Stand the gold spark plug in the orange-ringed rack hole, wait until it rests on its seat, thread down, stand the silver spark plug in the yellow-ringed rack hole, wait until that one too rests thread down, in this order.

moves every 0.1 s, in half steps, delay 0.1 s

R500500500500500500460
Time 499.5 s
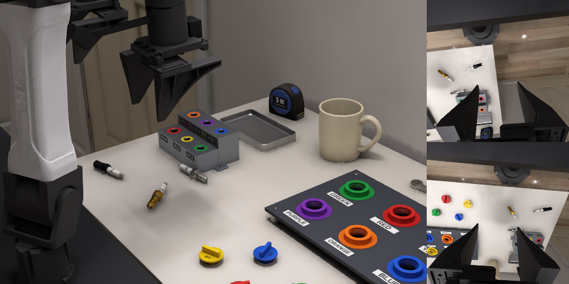C528 R476615484500600501444499583075 L436615547500600499444501583075

R498510506498498500460 L497500512500498500500
R497528516498498500469 L494500534500494498500
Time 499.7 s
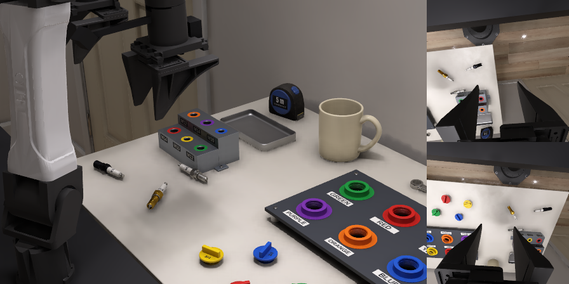C528 R476615485500600500444500583039 L436615548500600500445500583075

R495548530492488500500 L487498561500480498500
R492566544486474501500 L484498585500460500500
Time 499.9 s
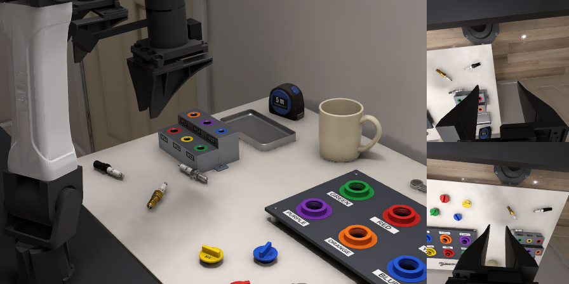C528 R476617486500600500442500582030 L435615550501600500443501582075

R490576549478460503500 L483498595500450500500
R490578549472452503500 L483498593500450500500
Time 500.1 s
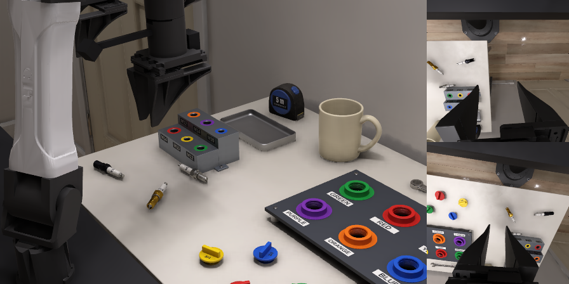C528 R475623490499600495436503577030 L434615558500600500433500574075

R492578546470448505500 L486498577498464500500
R494578544470446505500 L489498561
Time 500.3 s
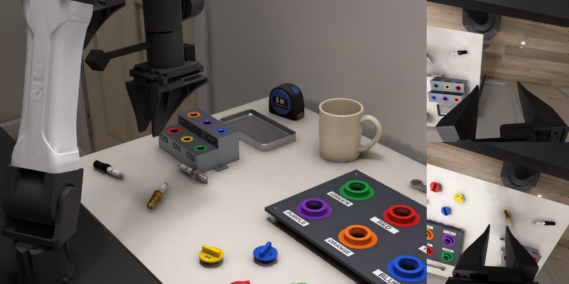C528 R474629493499599487426509567030 L433615566500600500423500564075

R496580540470446505500 L492498540
R496582538470448505500 L495500520500496500500
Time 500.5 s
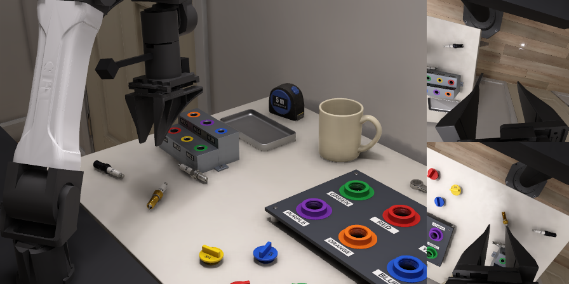C528 R474636497500598478416512553030 L432615571501600499420501560075

R496584536474456505500
R498584534480468505500
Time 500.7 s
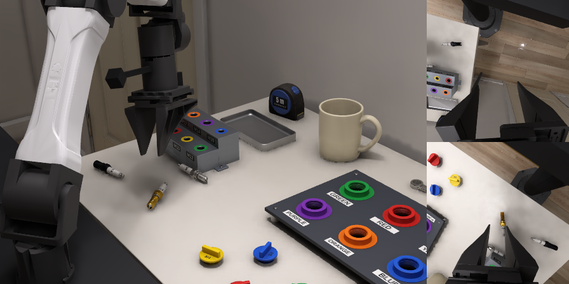C528 R474643501503596471409515539030 L431615572501600500419501559075

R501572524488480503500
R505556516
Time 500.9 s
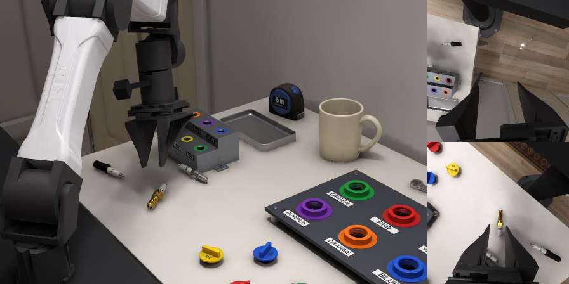C528 R474650504504594466406515530030 L431615572501600500419501559075

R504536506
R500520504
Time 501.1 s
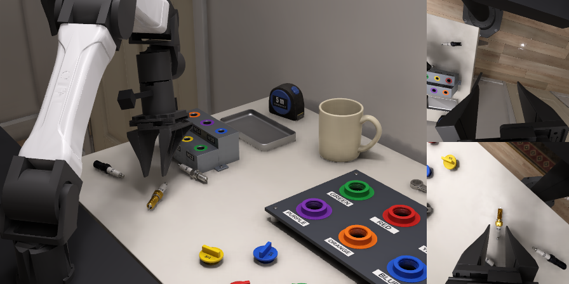C528 R474654505505593465405515528030 L431615572501600500419501559075

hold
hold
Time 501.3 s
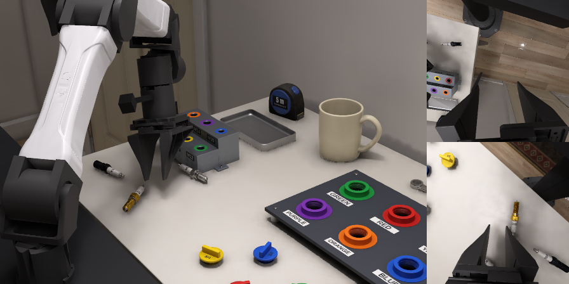C528 R474655505505593465405515527030 L431615572501600500419501559075

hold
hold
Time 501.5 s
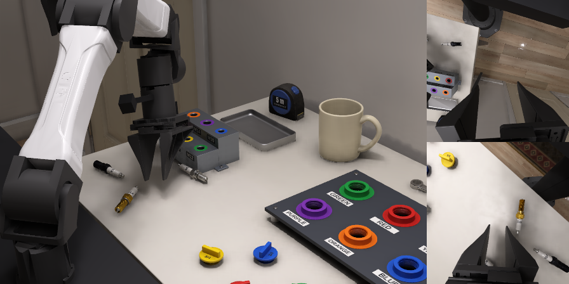C528 R474655505505593465405515527030 L431615572501600500419501559075

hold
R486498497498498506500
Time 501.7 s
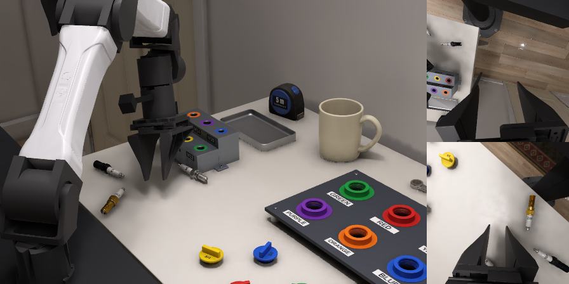C528 R474655505505593465405515527030 L431615572501600500419501559075

R468490492497500514500
R449488485496502532500
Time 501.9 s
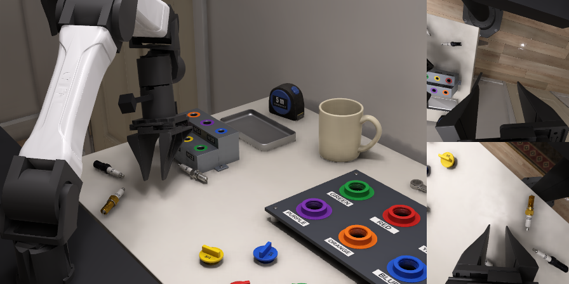C528 R473655505503593464405514527030 L431615572501600500419501559075

R439490483494504546500
R437490483494506550500
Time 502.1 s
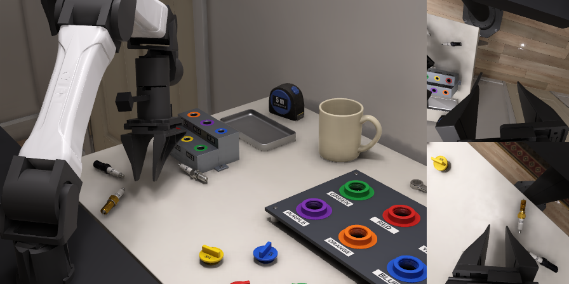C528 R469654503494593463404505528030 L431615572501600500419501559075

R441494483494506544500
R453506486495506530500
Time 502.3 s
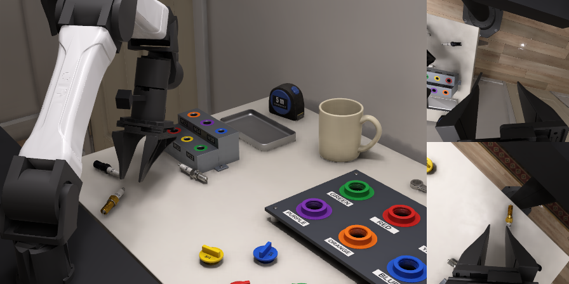C528 R463653502479590462405491530030 L431615572501600500419501559075

R463516490499504518500
R480516491498502508500
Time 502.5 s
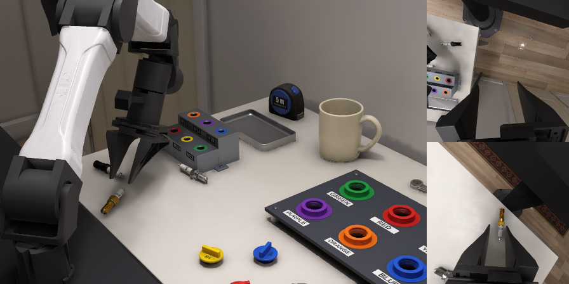C528 R458654501470588462407482532030 L431615572501600500419501559075

R488512495
hold
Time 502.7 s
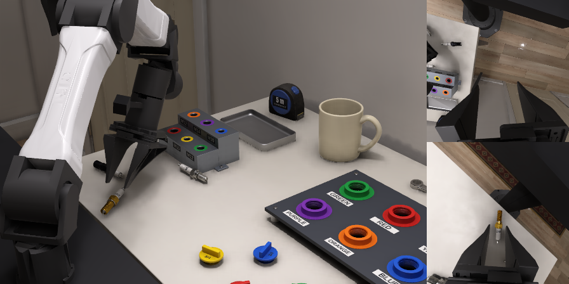C528 R458655501469587462407481532030 L431615572501600500419501559075

hold
R494514500
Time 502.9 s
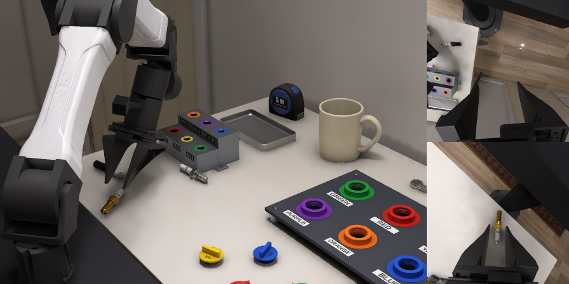C528 R457655501470587462407481532030 L431615572501600500419501559075

R490526500
R488536501
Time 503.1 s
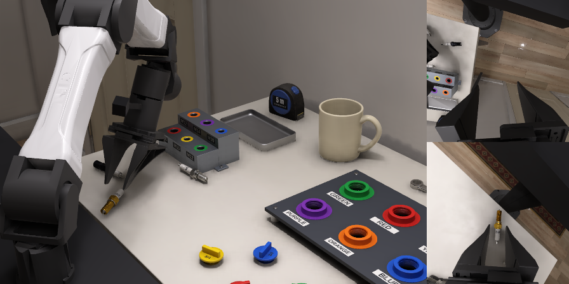C528 R457656501469587462407481531030 L431615572501600500419501559075

R490540498
R492536498
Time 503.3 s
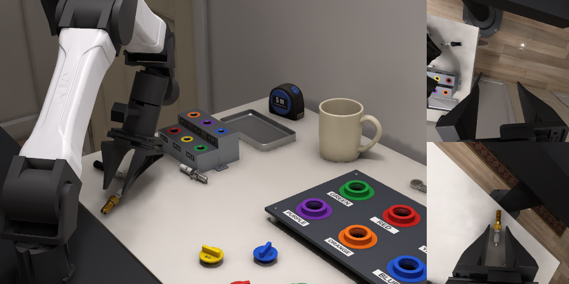C528 R456659501469587462407481531030 L431615572501600500419501559075

R492530498
hold
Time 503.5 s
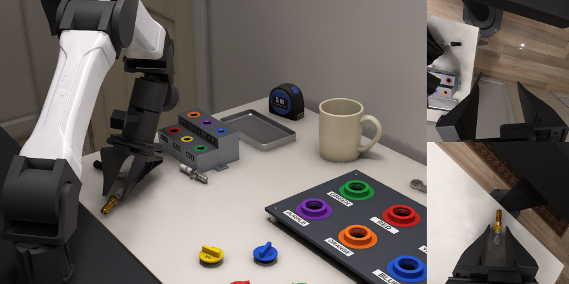C528 R456661501469587462407481531030 L431615572501600500419501559075

hold
hold
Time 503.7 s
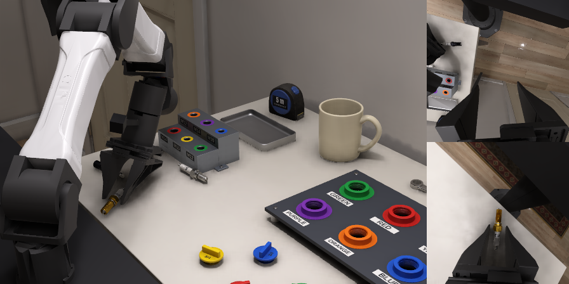C528 R455662501470587462407481531030 L431615572501600500419501559075

R496506498498500500470
hold
hold
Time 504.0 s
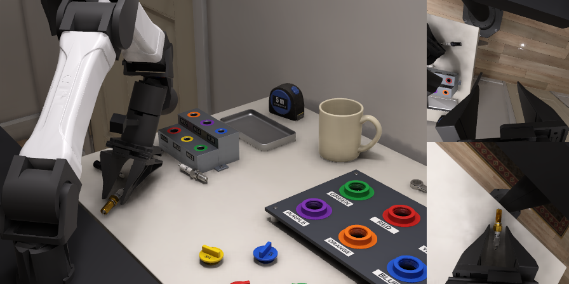C528 R456662501470587462407481531024 L431615572501600500419501559075

hold
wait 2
R506482504500500500500
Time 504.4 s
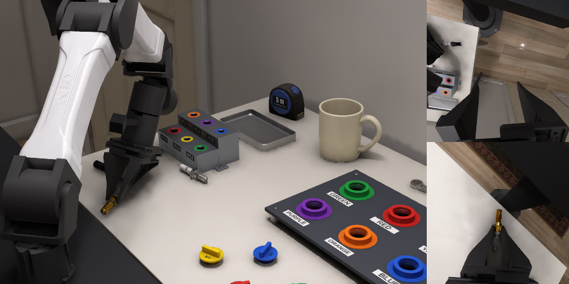C528 R455662501470587462407481531017 L431615572501600500419501559075

R517456511504500502500
R528430535518500505500
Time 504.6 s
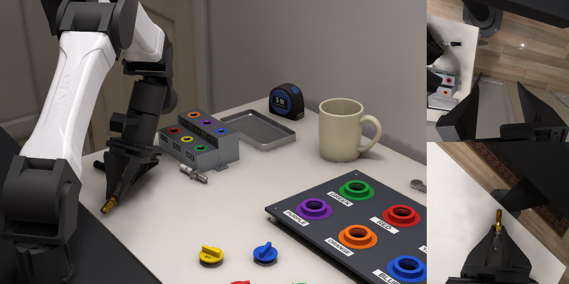C528 R456661501470587462407481531017 L431615572501600500419501559075

R539416556534502508500
R546424574553500511500
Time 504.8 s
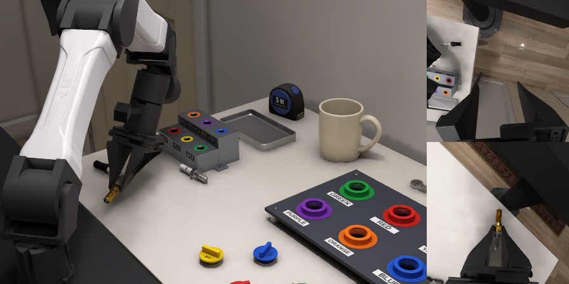C528 R459654505468589469407477530017 L431615572501600500419501559075

R546440576563498513500
R542454574571494513500
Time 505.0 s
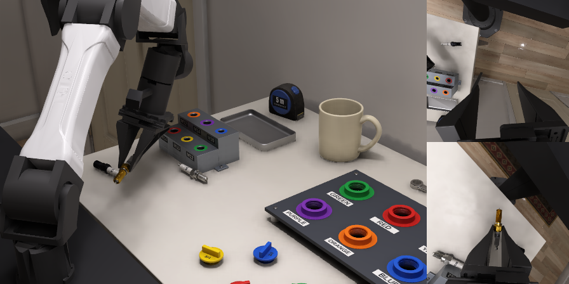C528 R462650510465592480408471526017 L431615572501600500419501559075

R540462570575492510500
R535464566574490506500
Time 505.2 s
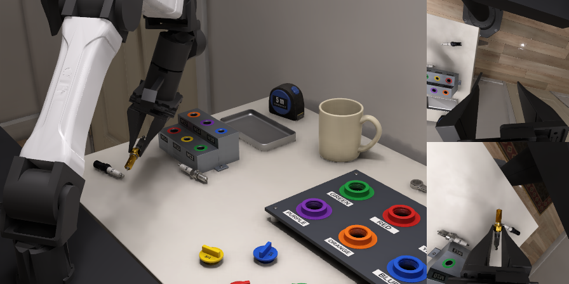C528 R466647517462593500409463518017 L431615572501600500419501559075

R533464566574490502500
R531464567574488498500
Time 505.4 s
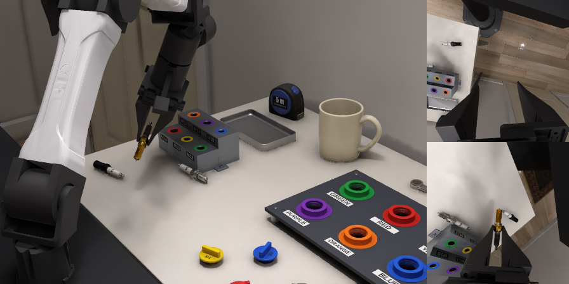C528 R469645523461590519409459506017 L431615572501600500419501559075

R531464567574486496500
R533466564574484492500
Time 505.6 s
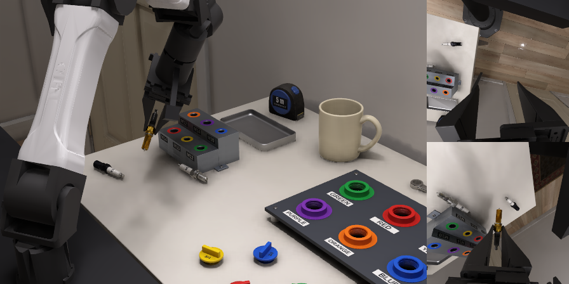C528 R473642530461583540409461491017 L431615572501600500419501559075

R535468564572482488500
R537468562571482484500
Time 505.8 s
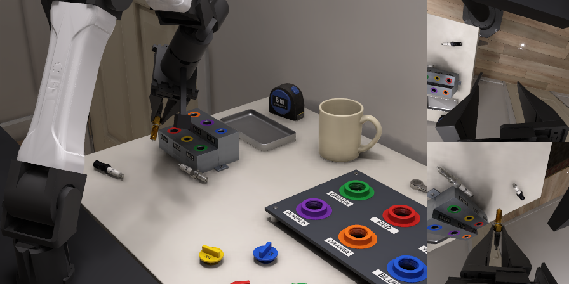C528 R475640534461576552408465482017 L431615572501600500419501559075

R537468564569482481500
R539474568565482479500
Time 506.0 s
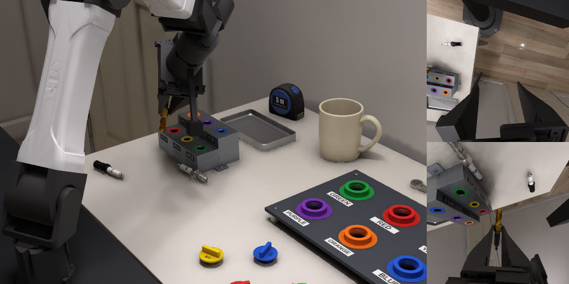C528 R479638540461563567408477469017 L431615572501600500419501559075

R542478576561484479500
R546482586551486481500
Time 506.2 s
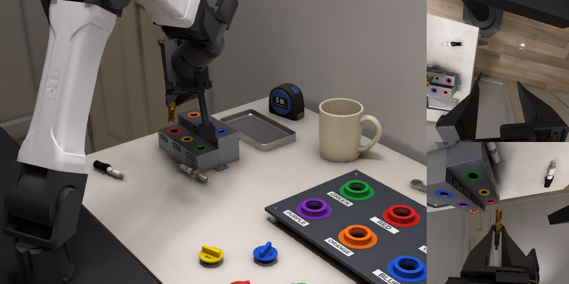C528 R482637545462556573408486463017 L431615572501600500419501559075

R546490584537490486500
R537504564522494491500
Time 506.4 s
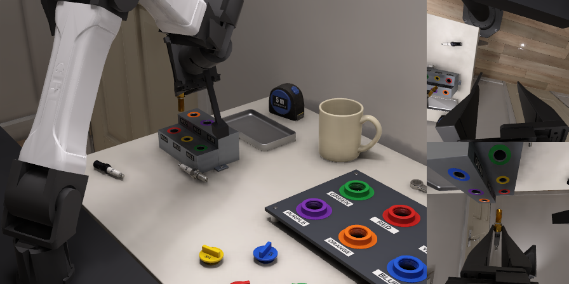C528 R486635552462547580409497458017 L431615572501600500419501559075

R524512543
hold
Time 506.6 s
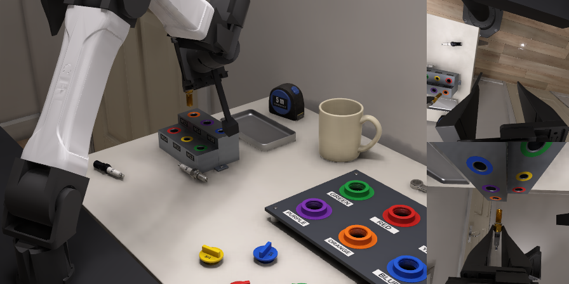C528 R489636557462544582410501457017 L431615572501600500419501559075

R509502512
hold
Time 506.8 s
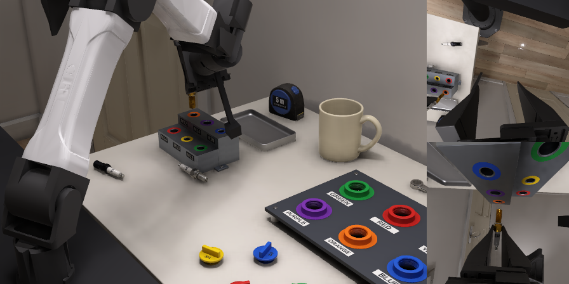C528 R489637558462544581410501457017 L431615572501600500419501559075

hold
R504498506502498500500
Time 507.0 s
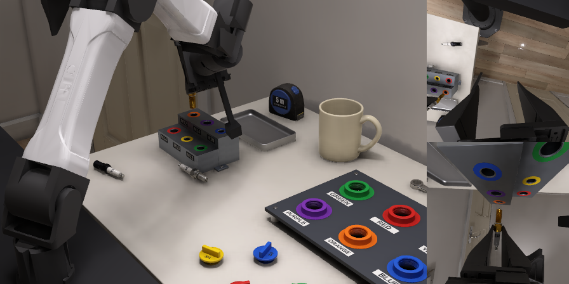C528 R490637558462544582410501457017 L431615572501600500419501559075

R506504506502500502500
R504510502
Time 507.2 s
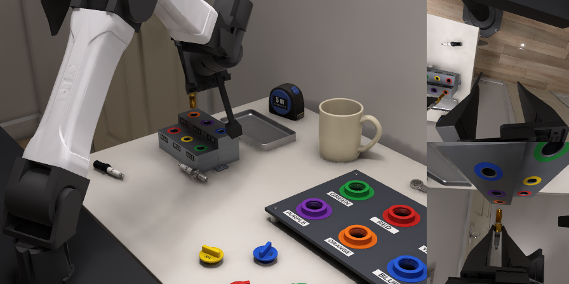C528 R490638559462544581410501457017 L431615572501600500419501559075

R502514500502500502500
R500512498
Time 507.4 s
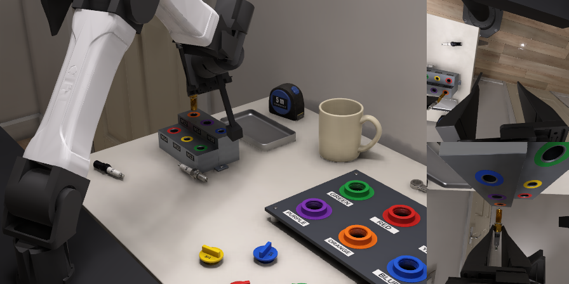C528 R490639558462543582410501457017 L431615572501600500419501559075

R500514498
R500514498
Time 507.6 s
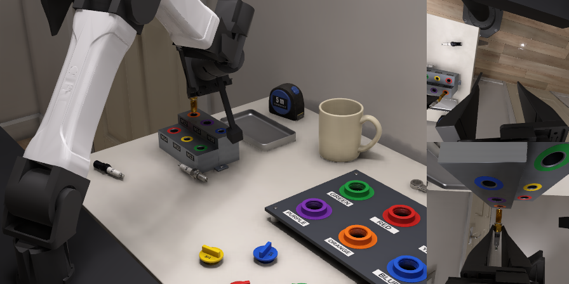C528 R490640558462543582410501457017 L431615572501600500419501559075

R500514498
R500514494
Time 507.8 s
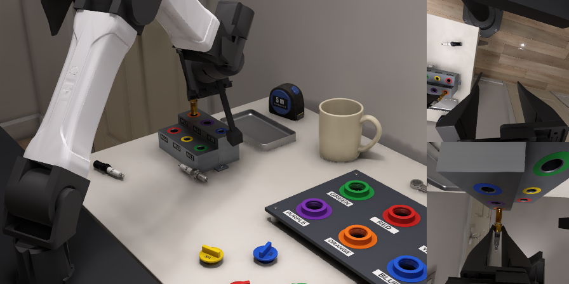C528 R490641558462543582410501457017 L431615572501600500419501559075

R500514492502498500500
R499520488
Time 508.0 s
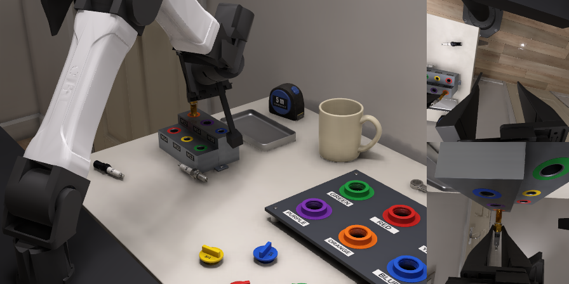C528 R490642558462542582410501457017 L431615572501600500419501559075

R499526486
R499528484
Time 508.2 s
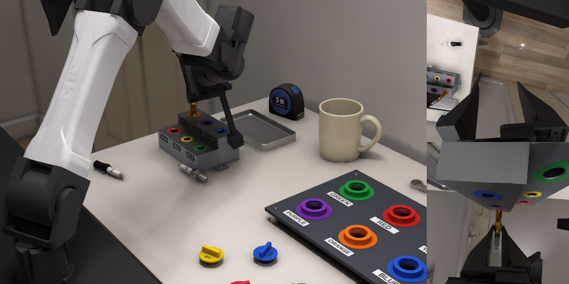C528 R490642558461541582410503456017 L431615572501600500419501559075

R499530486
R500528490
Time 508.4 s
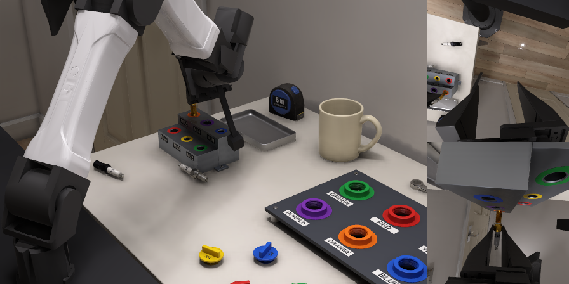C528 R490642558461540583410504456017 L431615572501600500419501559075

R500524494
R500522498
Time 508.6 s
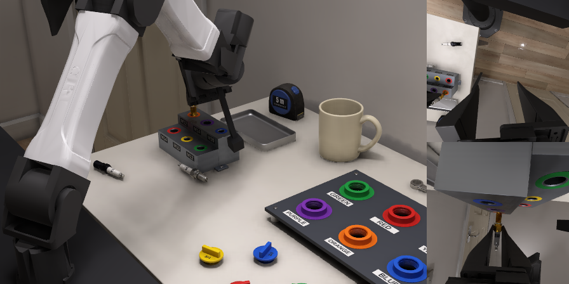C528 R490643558461541583410504456017 L431615572501600500419501559075

R500520500492502504500
R500516500
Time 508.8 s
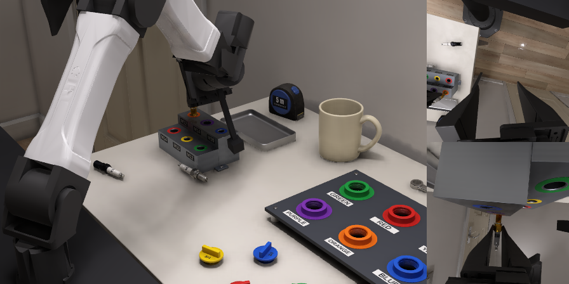C528 R489645558461541582410502456017 L431615572501600500419501559075

R502510500494502502500
hold
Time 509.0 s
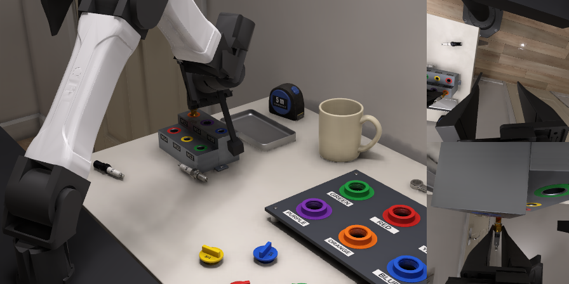C528 R489646559461542582410501456017 L431615572501600500419501559075

hold
R500512498
R502520498496500498500
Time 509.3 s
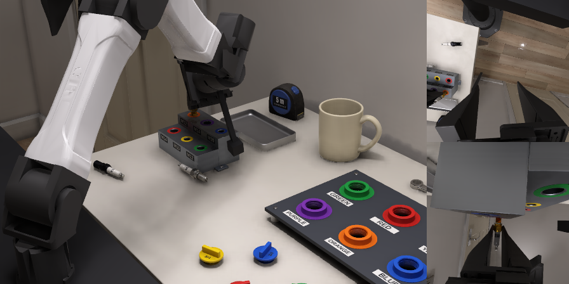C528 R489645558461542582410501456017 L431615572501600500419501559075

R502520502498500498500
R502514506500500498500
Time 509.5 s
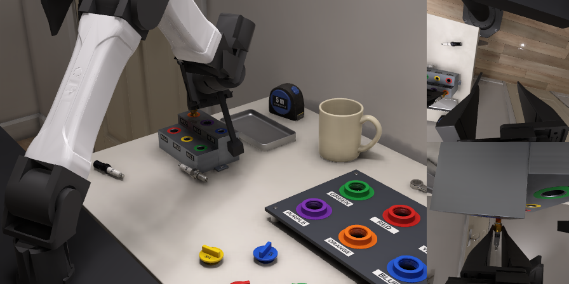C528 R489646559460543581410501456017 L431615572501600500419501559075

hold
hold
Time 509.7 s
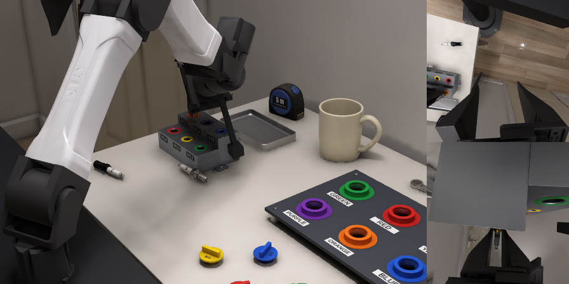C528 R489648559460543581410501455017 L431615572501600500419501559075

hold
R502502506502500498514
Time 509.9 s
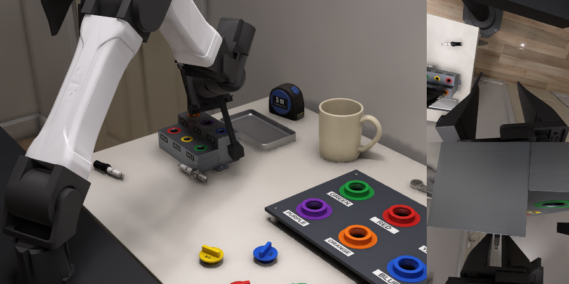C528 R489648559460543581410501456017 L431615572501600500419501559075

hold
hold
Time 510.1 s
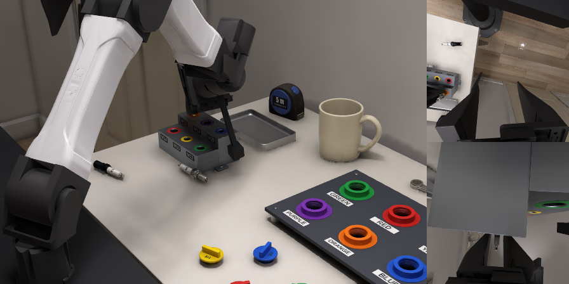C528 R489648559460543581410501455030 L431615572501600500419501559075

hold
R506492494500500498500
R509480478
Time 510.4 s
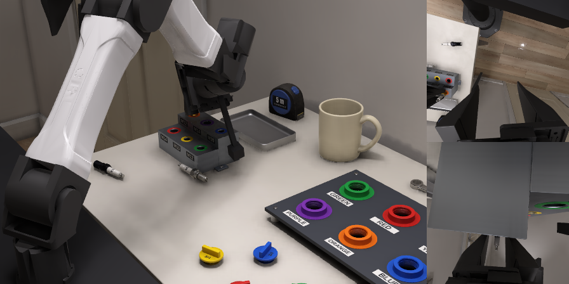C528 R490648559461543581410502456031 L431615572501600500419501559075

R502470458488504495500
R495470440471510485500
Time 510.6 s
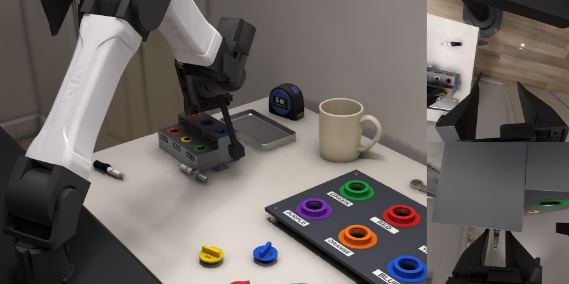C528 R490646556461545580410501456031 L431615572501600500419501559075

R493474438457516474500
R495484442446516465500
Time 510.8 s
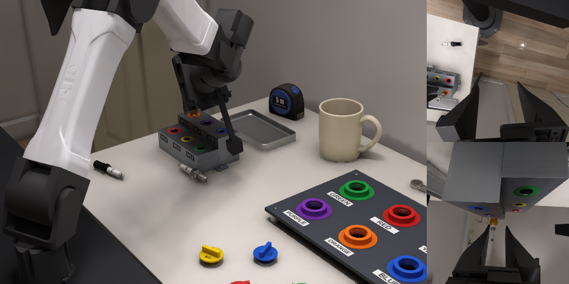C528 R489644552465552578409501458031 L431615572501600500419501559075

R491498444440512459485
R487510447438508455500
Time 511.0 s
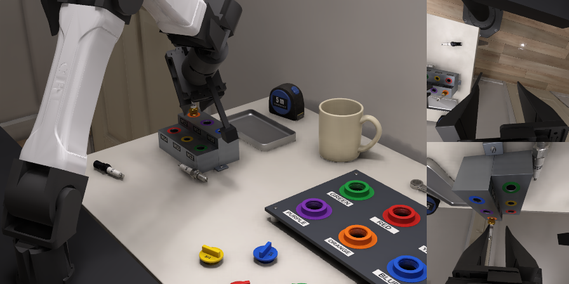C528 R489643547475568569407504462031 L431615572501600500419501559075

R487514447437504451500
R488510453441500449500
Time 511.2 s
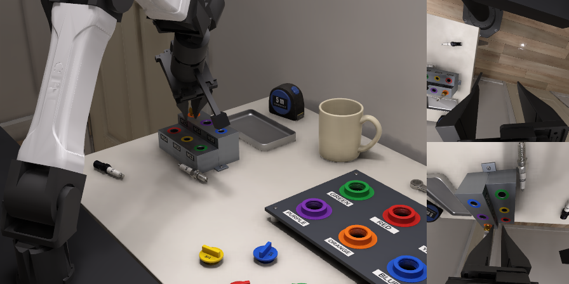C528 R488645542486582555408509463016 L431615572501600500419501559075

R490510456443494447500
R490514456443490447500
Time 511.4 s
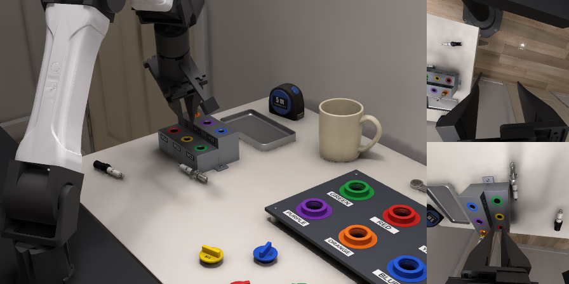C528 R486646538503593536410519460016 L431615572501600500419501559075

R488520455443486447500
R488524457445484447500
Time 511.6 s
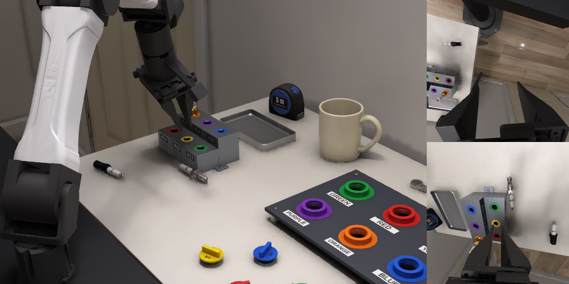C528 R486647535513596524414523455016 L431615572501600500419501559075

R488528457451482450500
R488536459458482456500
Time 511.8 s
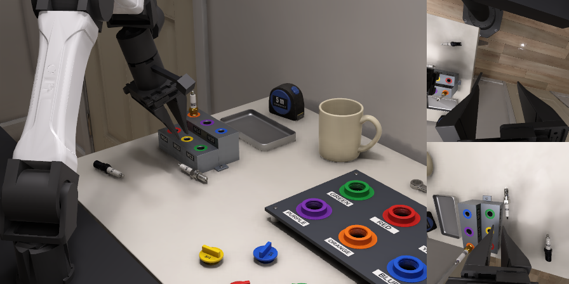C528 R485649531527596510420528447016 L431615572501600500419501559075

R492538468470486467500
R497538482483490481500
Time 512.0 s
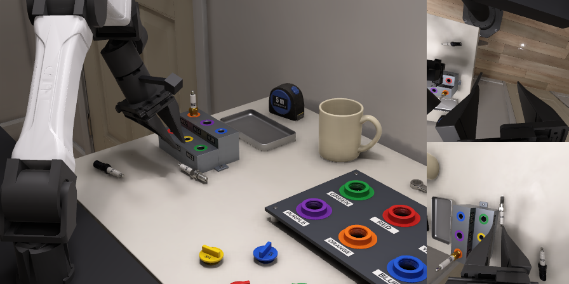C528 R484652527539592500427531439016 L431615572501600500419501559075

R500530490492494490500
R500520496
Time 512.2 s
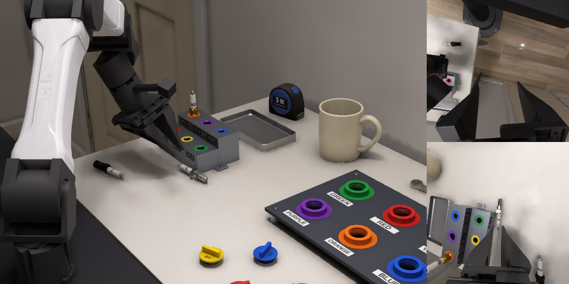C528 R483655526543590498430532436016 L431615572501600500419501559075

hold
R502508496
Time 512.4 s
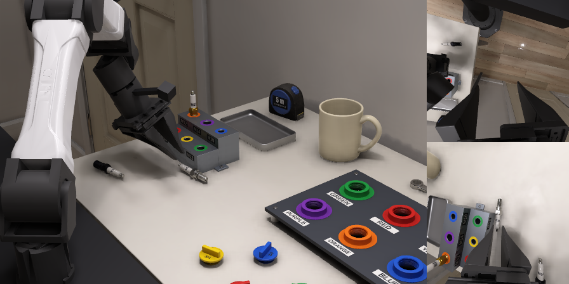C528 R483656526544590497431532436016 L431615572501600500419501559075

hold
R502512498
R506518498500500500500
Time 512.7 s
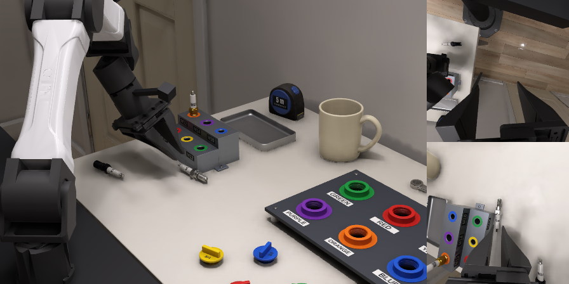C528 R484656526544590497430532436016 L431615572501600500419501559075

R508524502
R510528505500500502500
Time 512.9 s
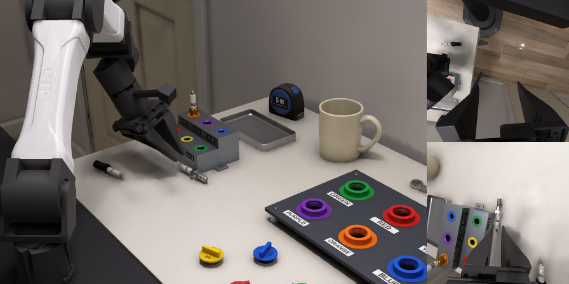C528 R484657526544590498430532436016 L431615572501600500419501559075

R510526507500500502500
R508520508
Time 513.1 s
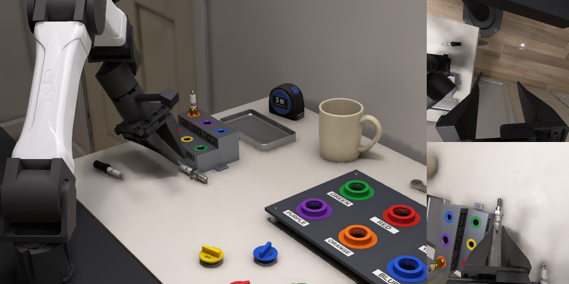C528 R485659527544590498430532436016 L431615572501600500419501559075

R504512506
R502508504
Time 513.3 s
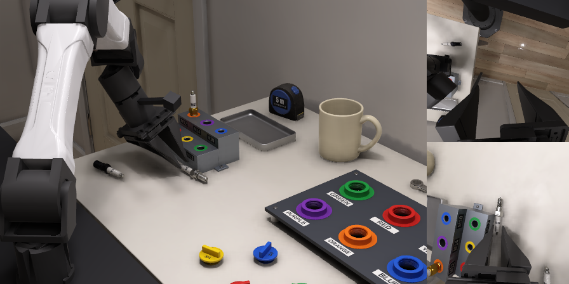C528 R485661527543590498430532436016 L431615572501600500419501559075

hold
hold
hold
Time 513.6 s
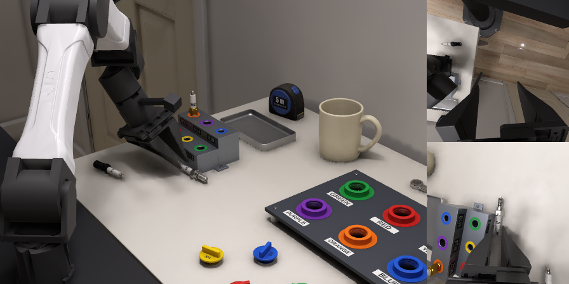C528 R485661527543590498430532436016 L431615572501600500419501559075

R502512504
R504518504
R504520506500500500500
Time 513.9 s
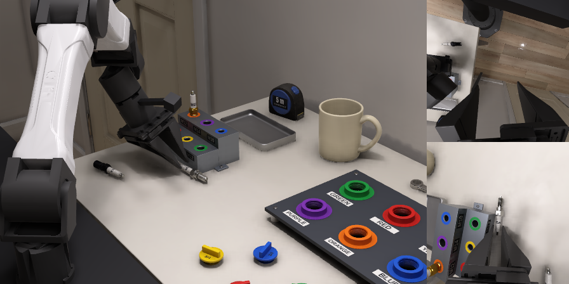C528 R486662527543590498430532436016 L431615572501600500419501559075

R504516506
hold
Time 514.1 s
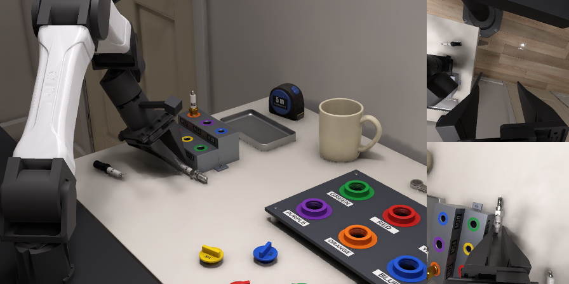C528 R486663527543590498430532436016 L431615572501600500419501559075

hold
hold
R504508504502500500484
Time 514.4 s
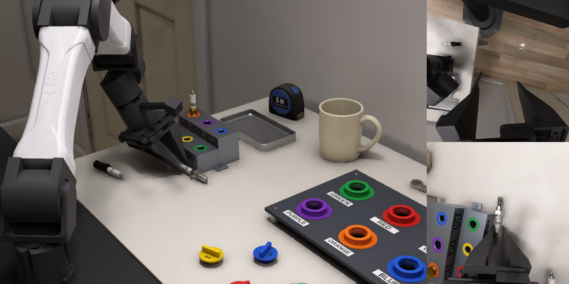C528 R486663528544590498430532436016 L431615572501600500419501559075

hold
hold
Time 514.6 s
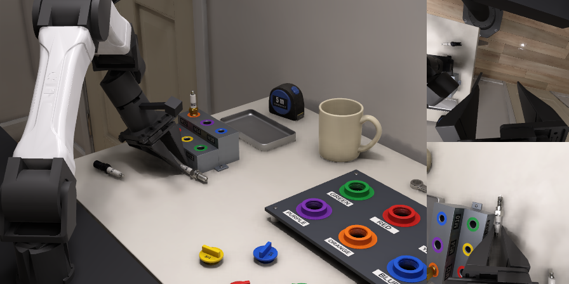C528 R486663528544590498430532436009 L431615572501600500419501559075

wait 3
R496486498
R490460495502502502500
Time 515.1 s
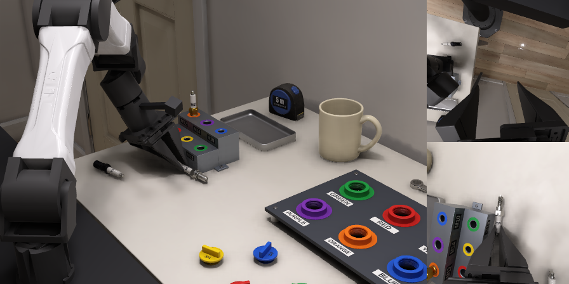C528 R485663528544590498430532436009 L431615572501600500419501559075

R490430491511508511500
R490410497523512523500
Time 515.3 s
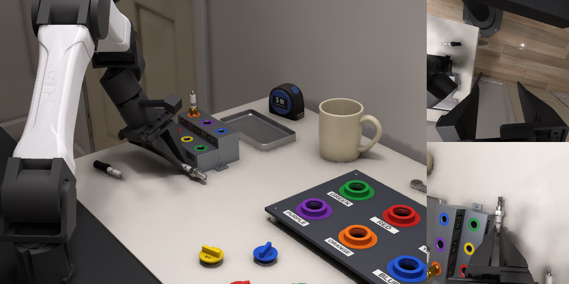C528 R485660527543590498429532437009 L431615572501600500419501559075

R486414509540516534500
R491432514550520544500
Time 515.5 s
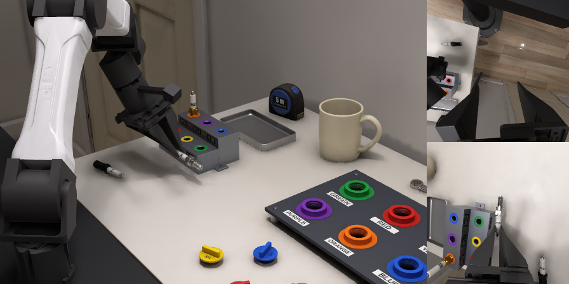C528 R484653527536593503425531442009 L431615572501600500419501559075

R493450516555520549500
R495460516557518551500
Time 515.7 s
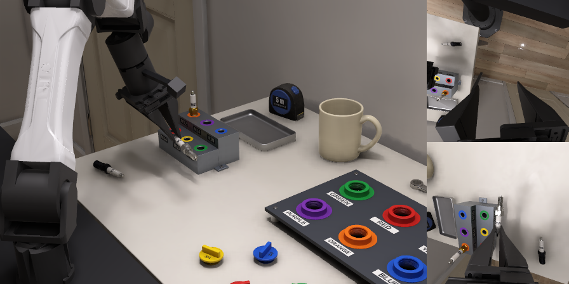C528 R483648529524596516418529451009 L431615572501600500419501559075

R495458516557514551500
R497454520561510549500
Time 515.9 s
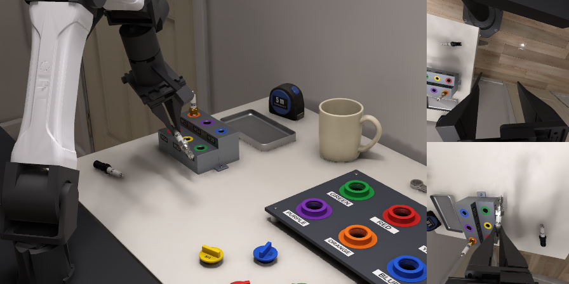C528 R483645530511595531411523460009 L431615572501600500419501559075

R501450524562506547500
R505450526564502547500
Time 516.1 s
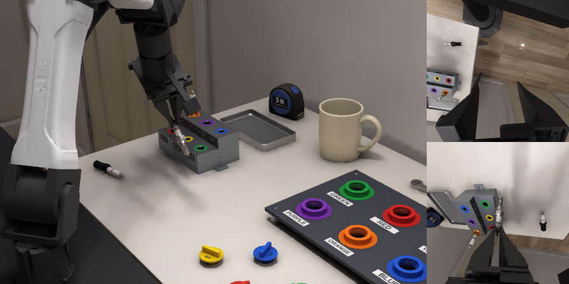C528 R482642531498588547407516466009 L431615572501600500419501559075

R507452528564496545500
R507456528564492541500
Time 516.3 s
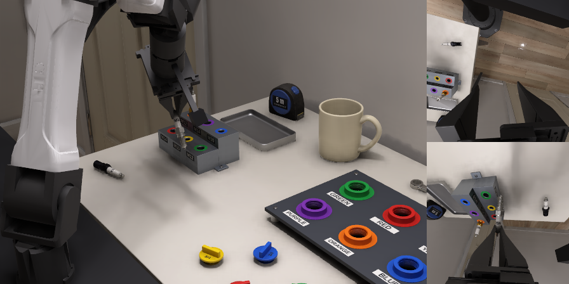C528 R483638534487577563405509469009 L431615572501600500419501559075

R510464532562486537500
R514474533560482533500
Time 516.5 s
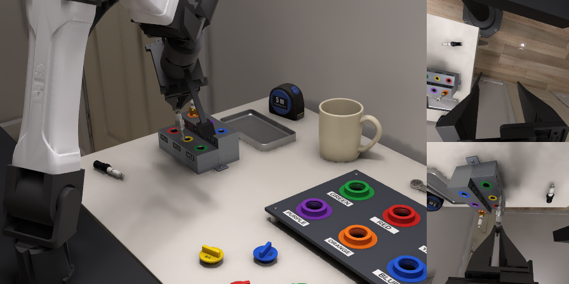C528 R484635536477562575405503468009 L431615572501600500419501559075

R518486537553480525500
R520502533543482518500
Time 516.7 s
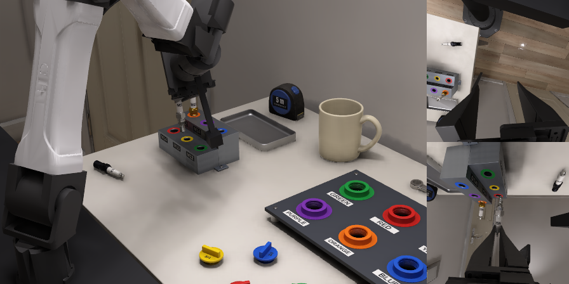C528 R485633539468545583407500463009 L431615572501600500419501559075

R513522519527486511500
R504532506
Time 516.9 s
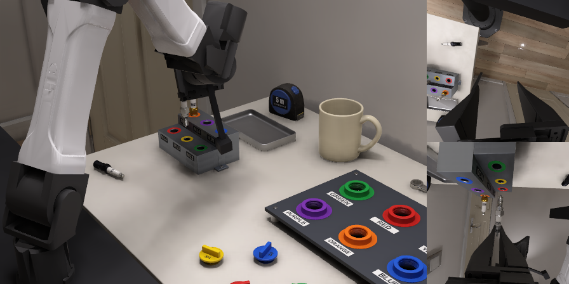C528 R487634543461532586409501458009 L431615572501600500419501559075

R500528500
R498514498
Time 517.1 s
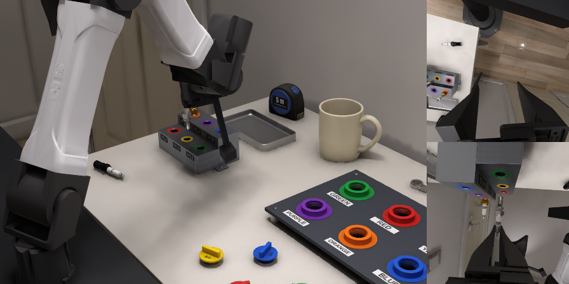C528 R487636543459531586410501457009 L431615572501600500419501559075

hold
hold
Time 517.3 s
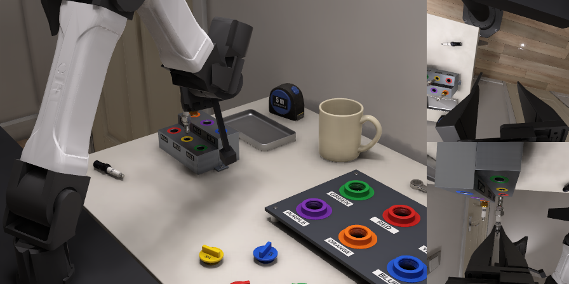C528 R487637543459531586410502457009 L431615572501600500419501559075

R498510498
R498516496502500504500
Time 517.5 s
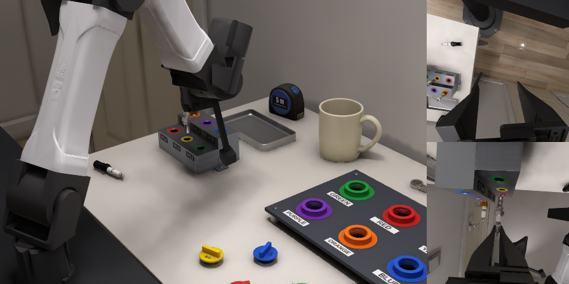C528 R487637543459531586410501457009 L431615572501600500419501559075

R498516496
R496512498502498502500
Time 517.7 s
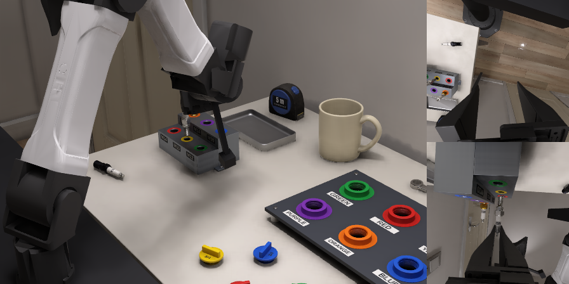C528 R487639542459530586410501457009 L431615572501600500419501559075

R498508500
R500510498
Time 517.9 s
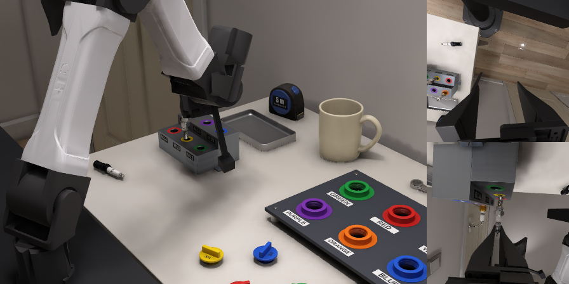C528 R486640542459530586410500457009 L431615572501600500419501559075

R500512494
R496516490502498498500
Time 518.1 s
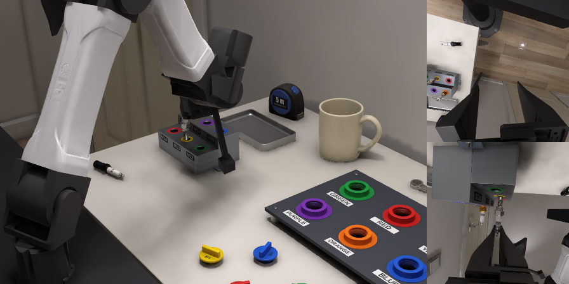C528 R486640542459529586410501457009 L431615572501600500419501559075

R493520488
R493526484
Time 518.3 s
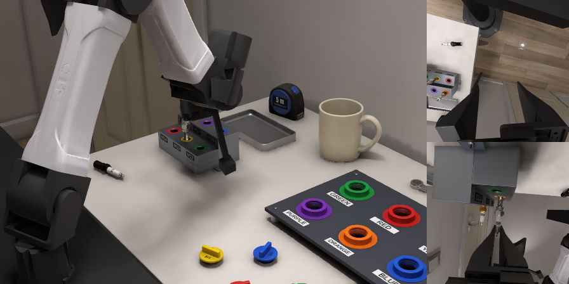C528 R486641542459529587410503456009 L431615572501600500419501559075

R493530484
R493532486
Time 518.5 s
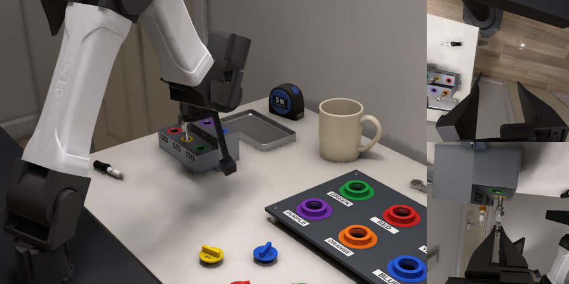C528 R486641541459527587410505456009 L431615572501600500419501559075

R496532492
R500530494492502504500
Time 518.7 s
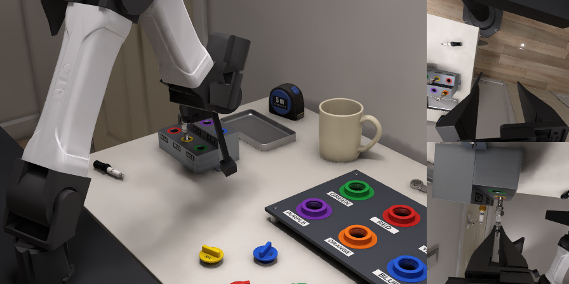C528 R486641542458527587411505456009 L431615572501600500419501559075

R500530496
R498528498490502506500
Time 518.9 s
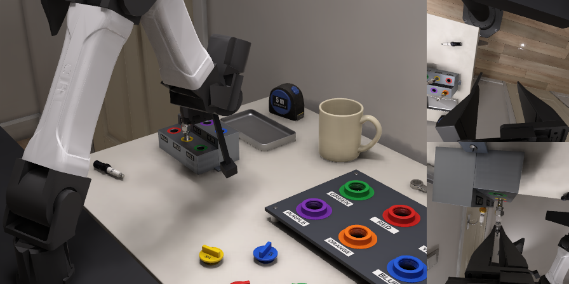C528 R486642542458527587411505456009 L431615572501600500419501559075

hold
hold
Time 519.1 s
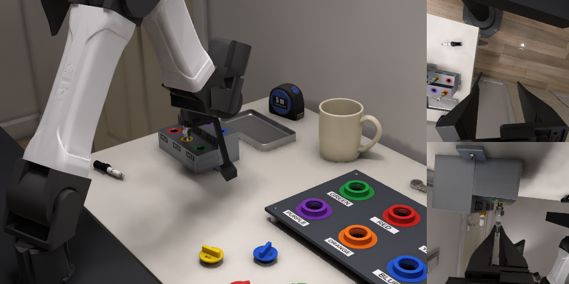C528 R486644542459528587410504456009 L431615572501600500419501559075

hold
R498514500494500502500
R498516504
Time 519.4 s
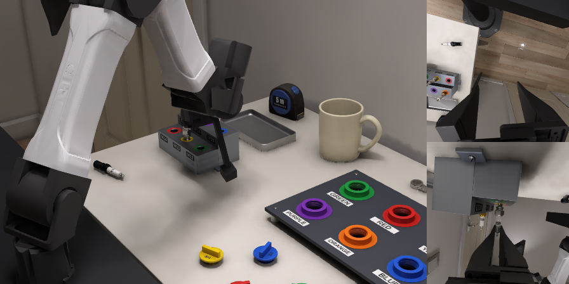C528 R486644542459528587410503456009 L431615572501600500419501559075

hold
R500508502
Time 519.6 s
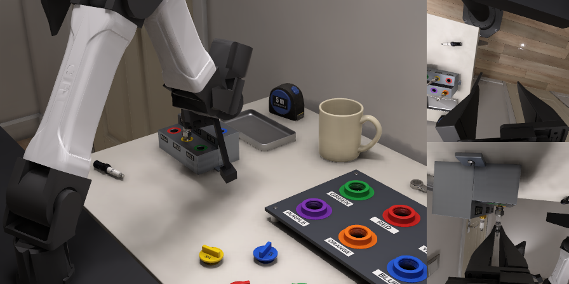C528 R486645543458529586410502456009 L431615572501600500419501559075

hold
hold
R498504500498500500514
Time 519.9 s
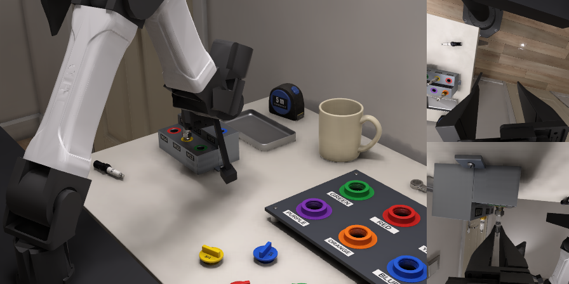C528 R486645543458529586410502456009 L431615572501600500419501559075

hold
hold
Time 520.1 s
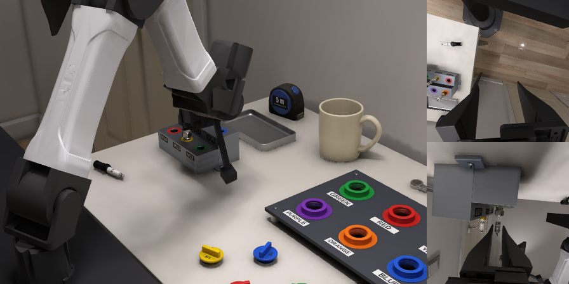C528 R486645543458529586410502456023 L431615572501600500419501559075

R500504502
R504494492500500500500
R513476475
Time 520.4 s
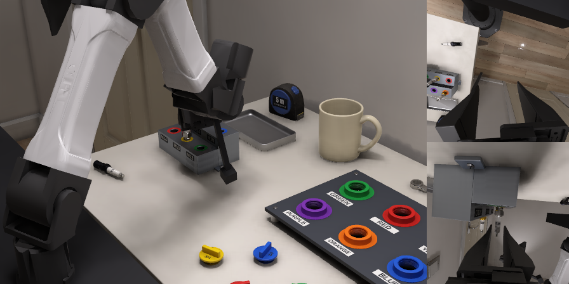C528 R486645542459529586410502456023 L431615572501600500419501559075

R520450451
R534420428
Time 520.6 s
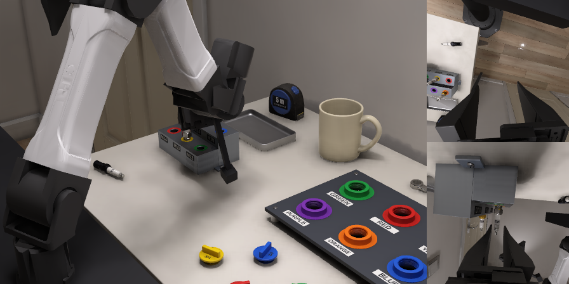C528 R487644540458530586410502456023 L431615572501600500419501559075

R542404420502500498500
R540402426
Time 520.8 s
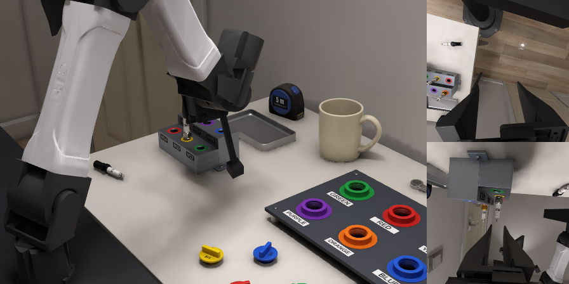C528 R492634532459529586410503456023 L431615572501600500419501559075

R529420440502500500540
R518442457502500502540
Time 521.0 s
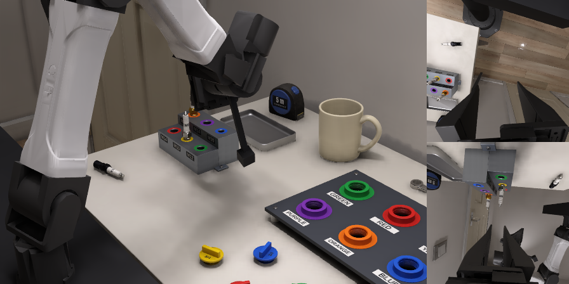C528 R494628528459529586410503456023 L431615572501600500419501559075

R513462473502500502540
R507476488502498500525
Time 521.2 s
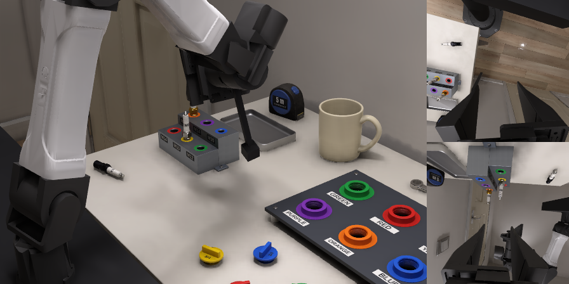C528 R495625524459529586410502456061 L431615572501600500419501559075

hold
R502488500502500498500
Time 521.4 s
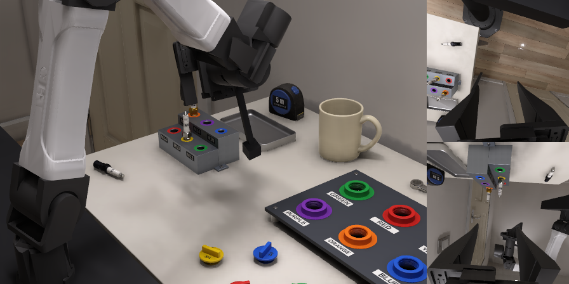C528 R496624523458529586410502456075 L431615572501600500419501559075

hold
hold
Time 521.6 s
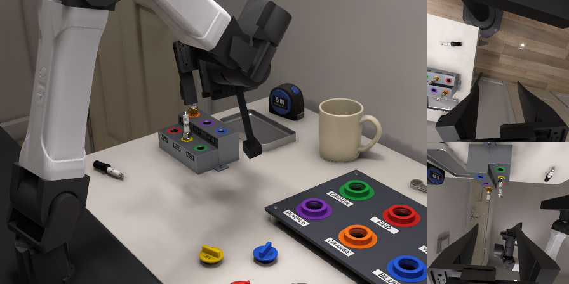C528 R496623524458529586410502456075 L431615572501600500419501559075

hold
hold
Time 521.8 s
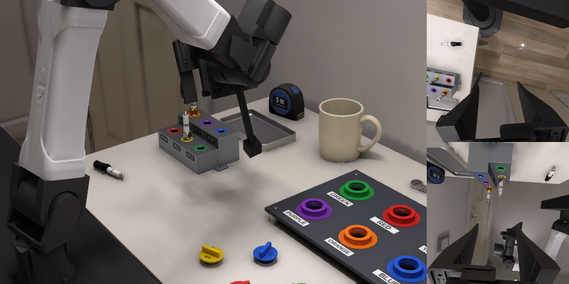C528 R496623524458529586410503456075 L431615572501600500419501559075

hold
hold
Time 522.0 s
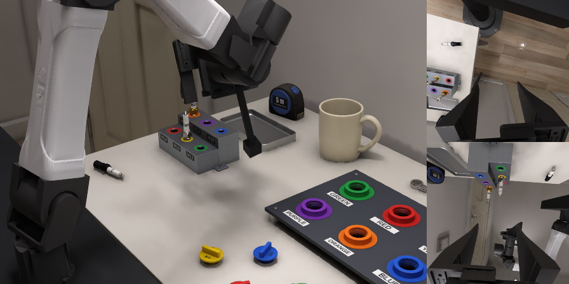C528 R496623524458529586410503456075 L431615572501600500419501559075

hold
hold
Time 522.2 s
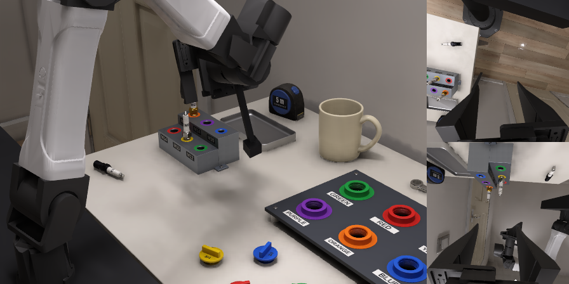C528 R496623524458529586410503456075 L431615572501600500419501559075

hold
hold
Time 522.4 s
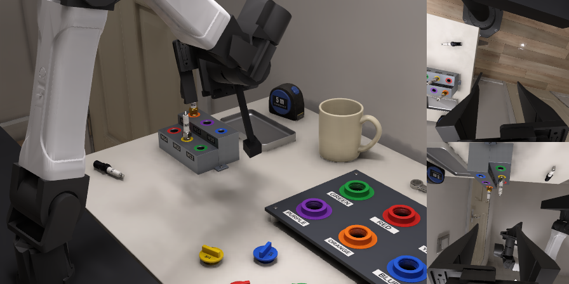C528 R496623524458529586410503456075 L431615572501600500419501559075

hold
hold
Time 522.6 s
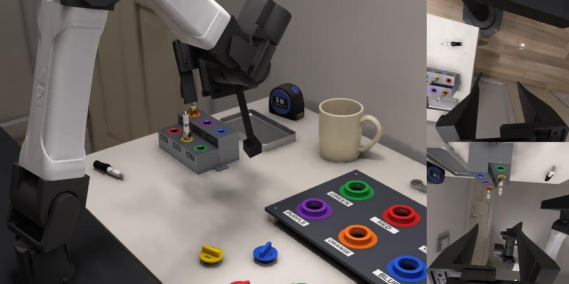C528 R496623524458529586410503456075 L431615572501600500419501559075

hold
hold
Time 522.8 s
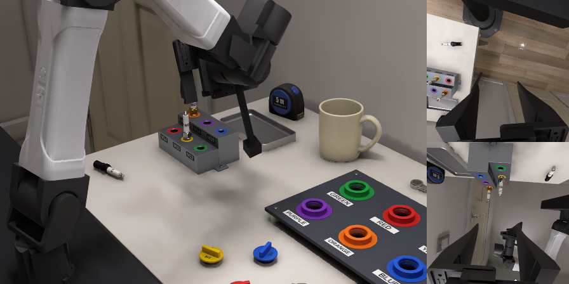C528 R496623524458529586410503456075 L431615572501600500419501559075

hold
hold
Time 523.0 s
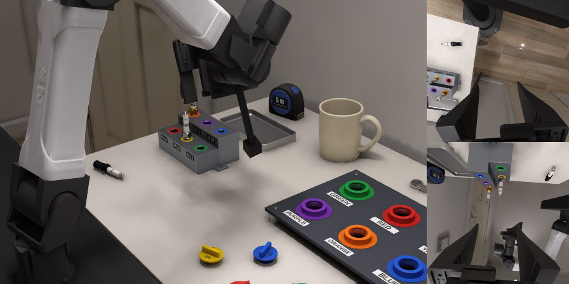C528 R496623524458529586410503456075 L431615572501600500419501559075

done
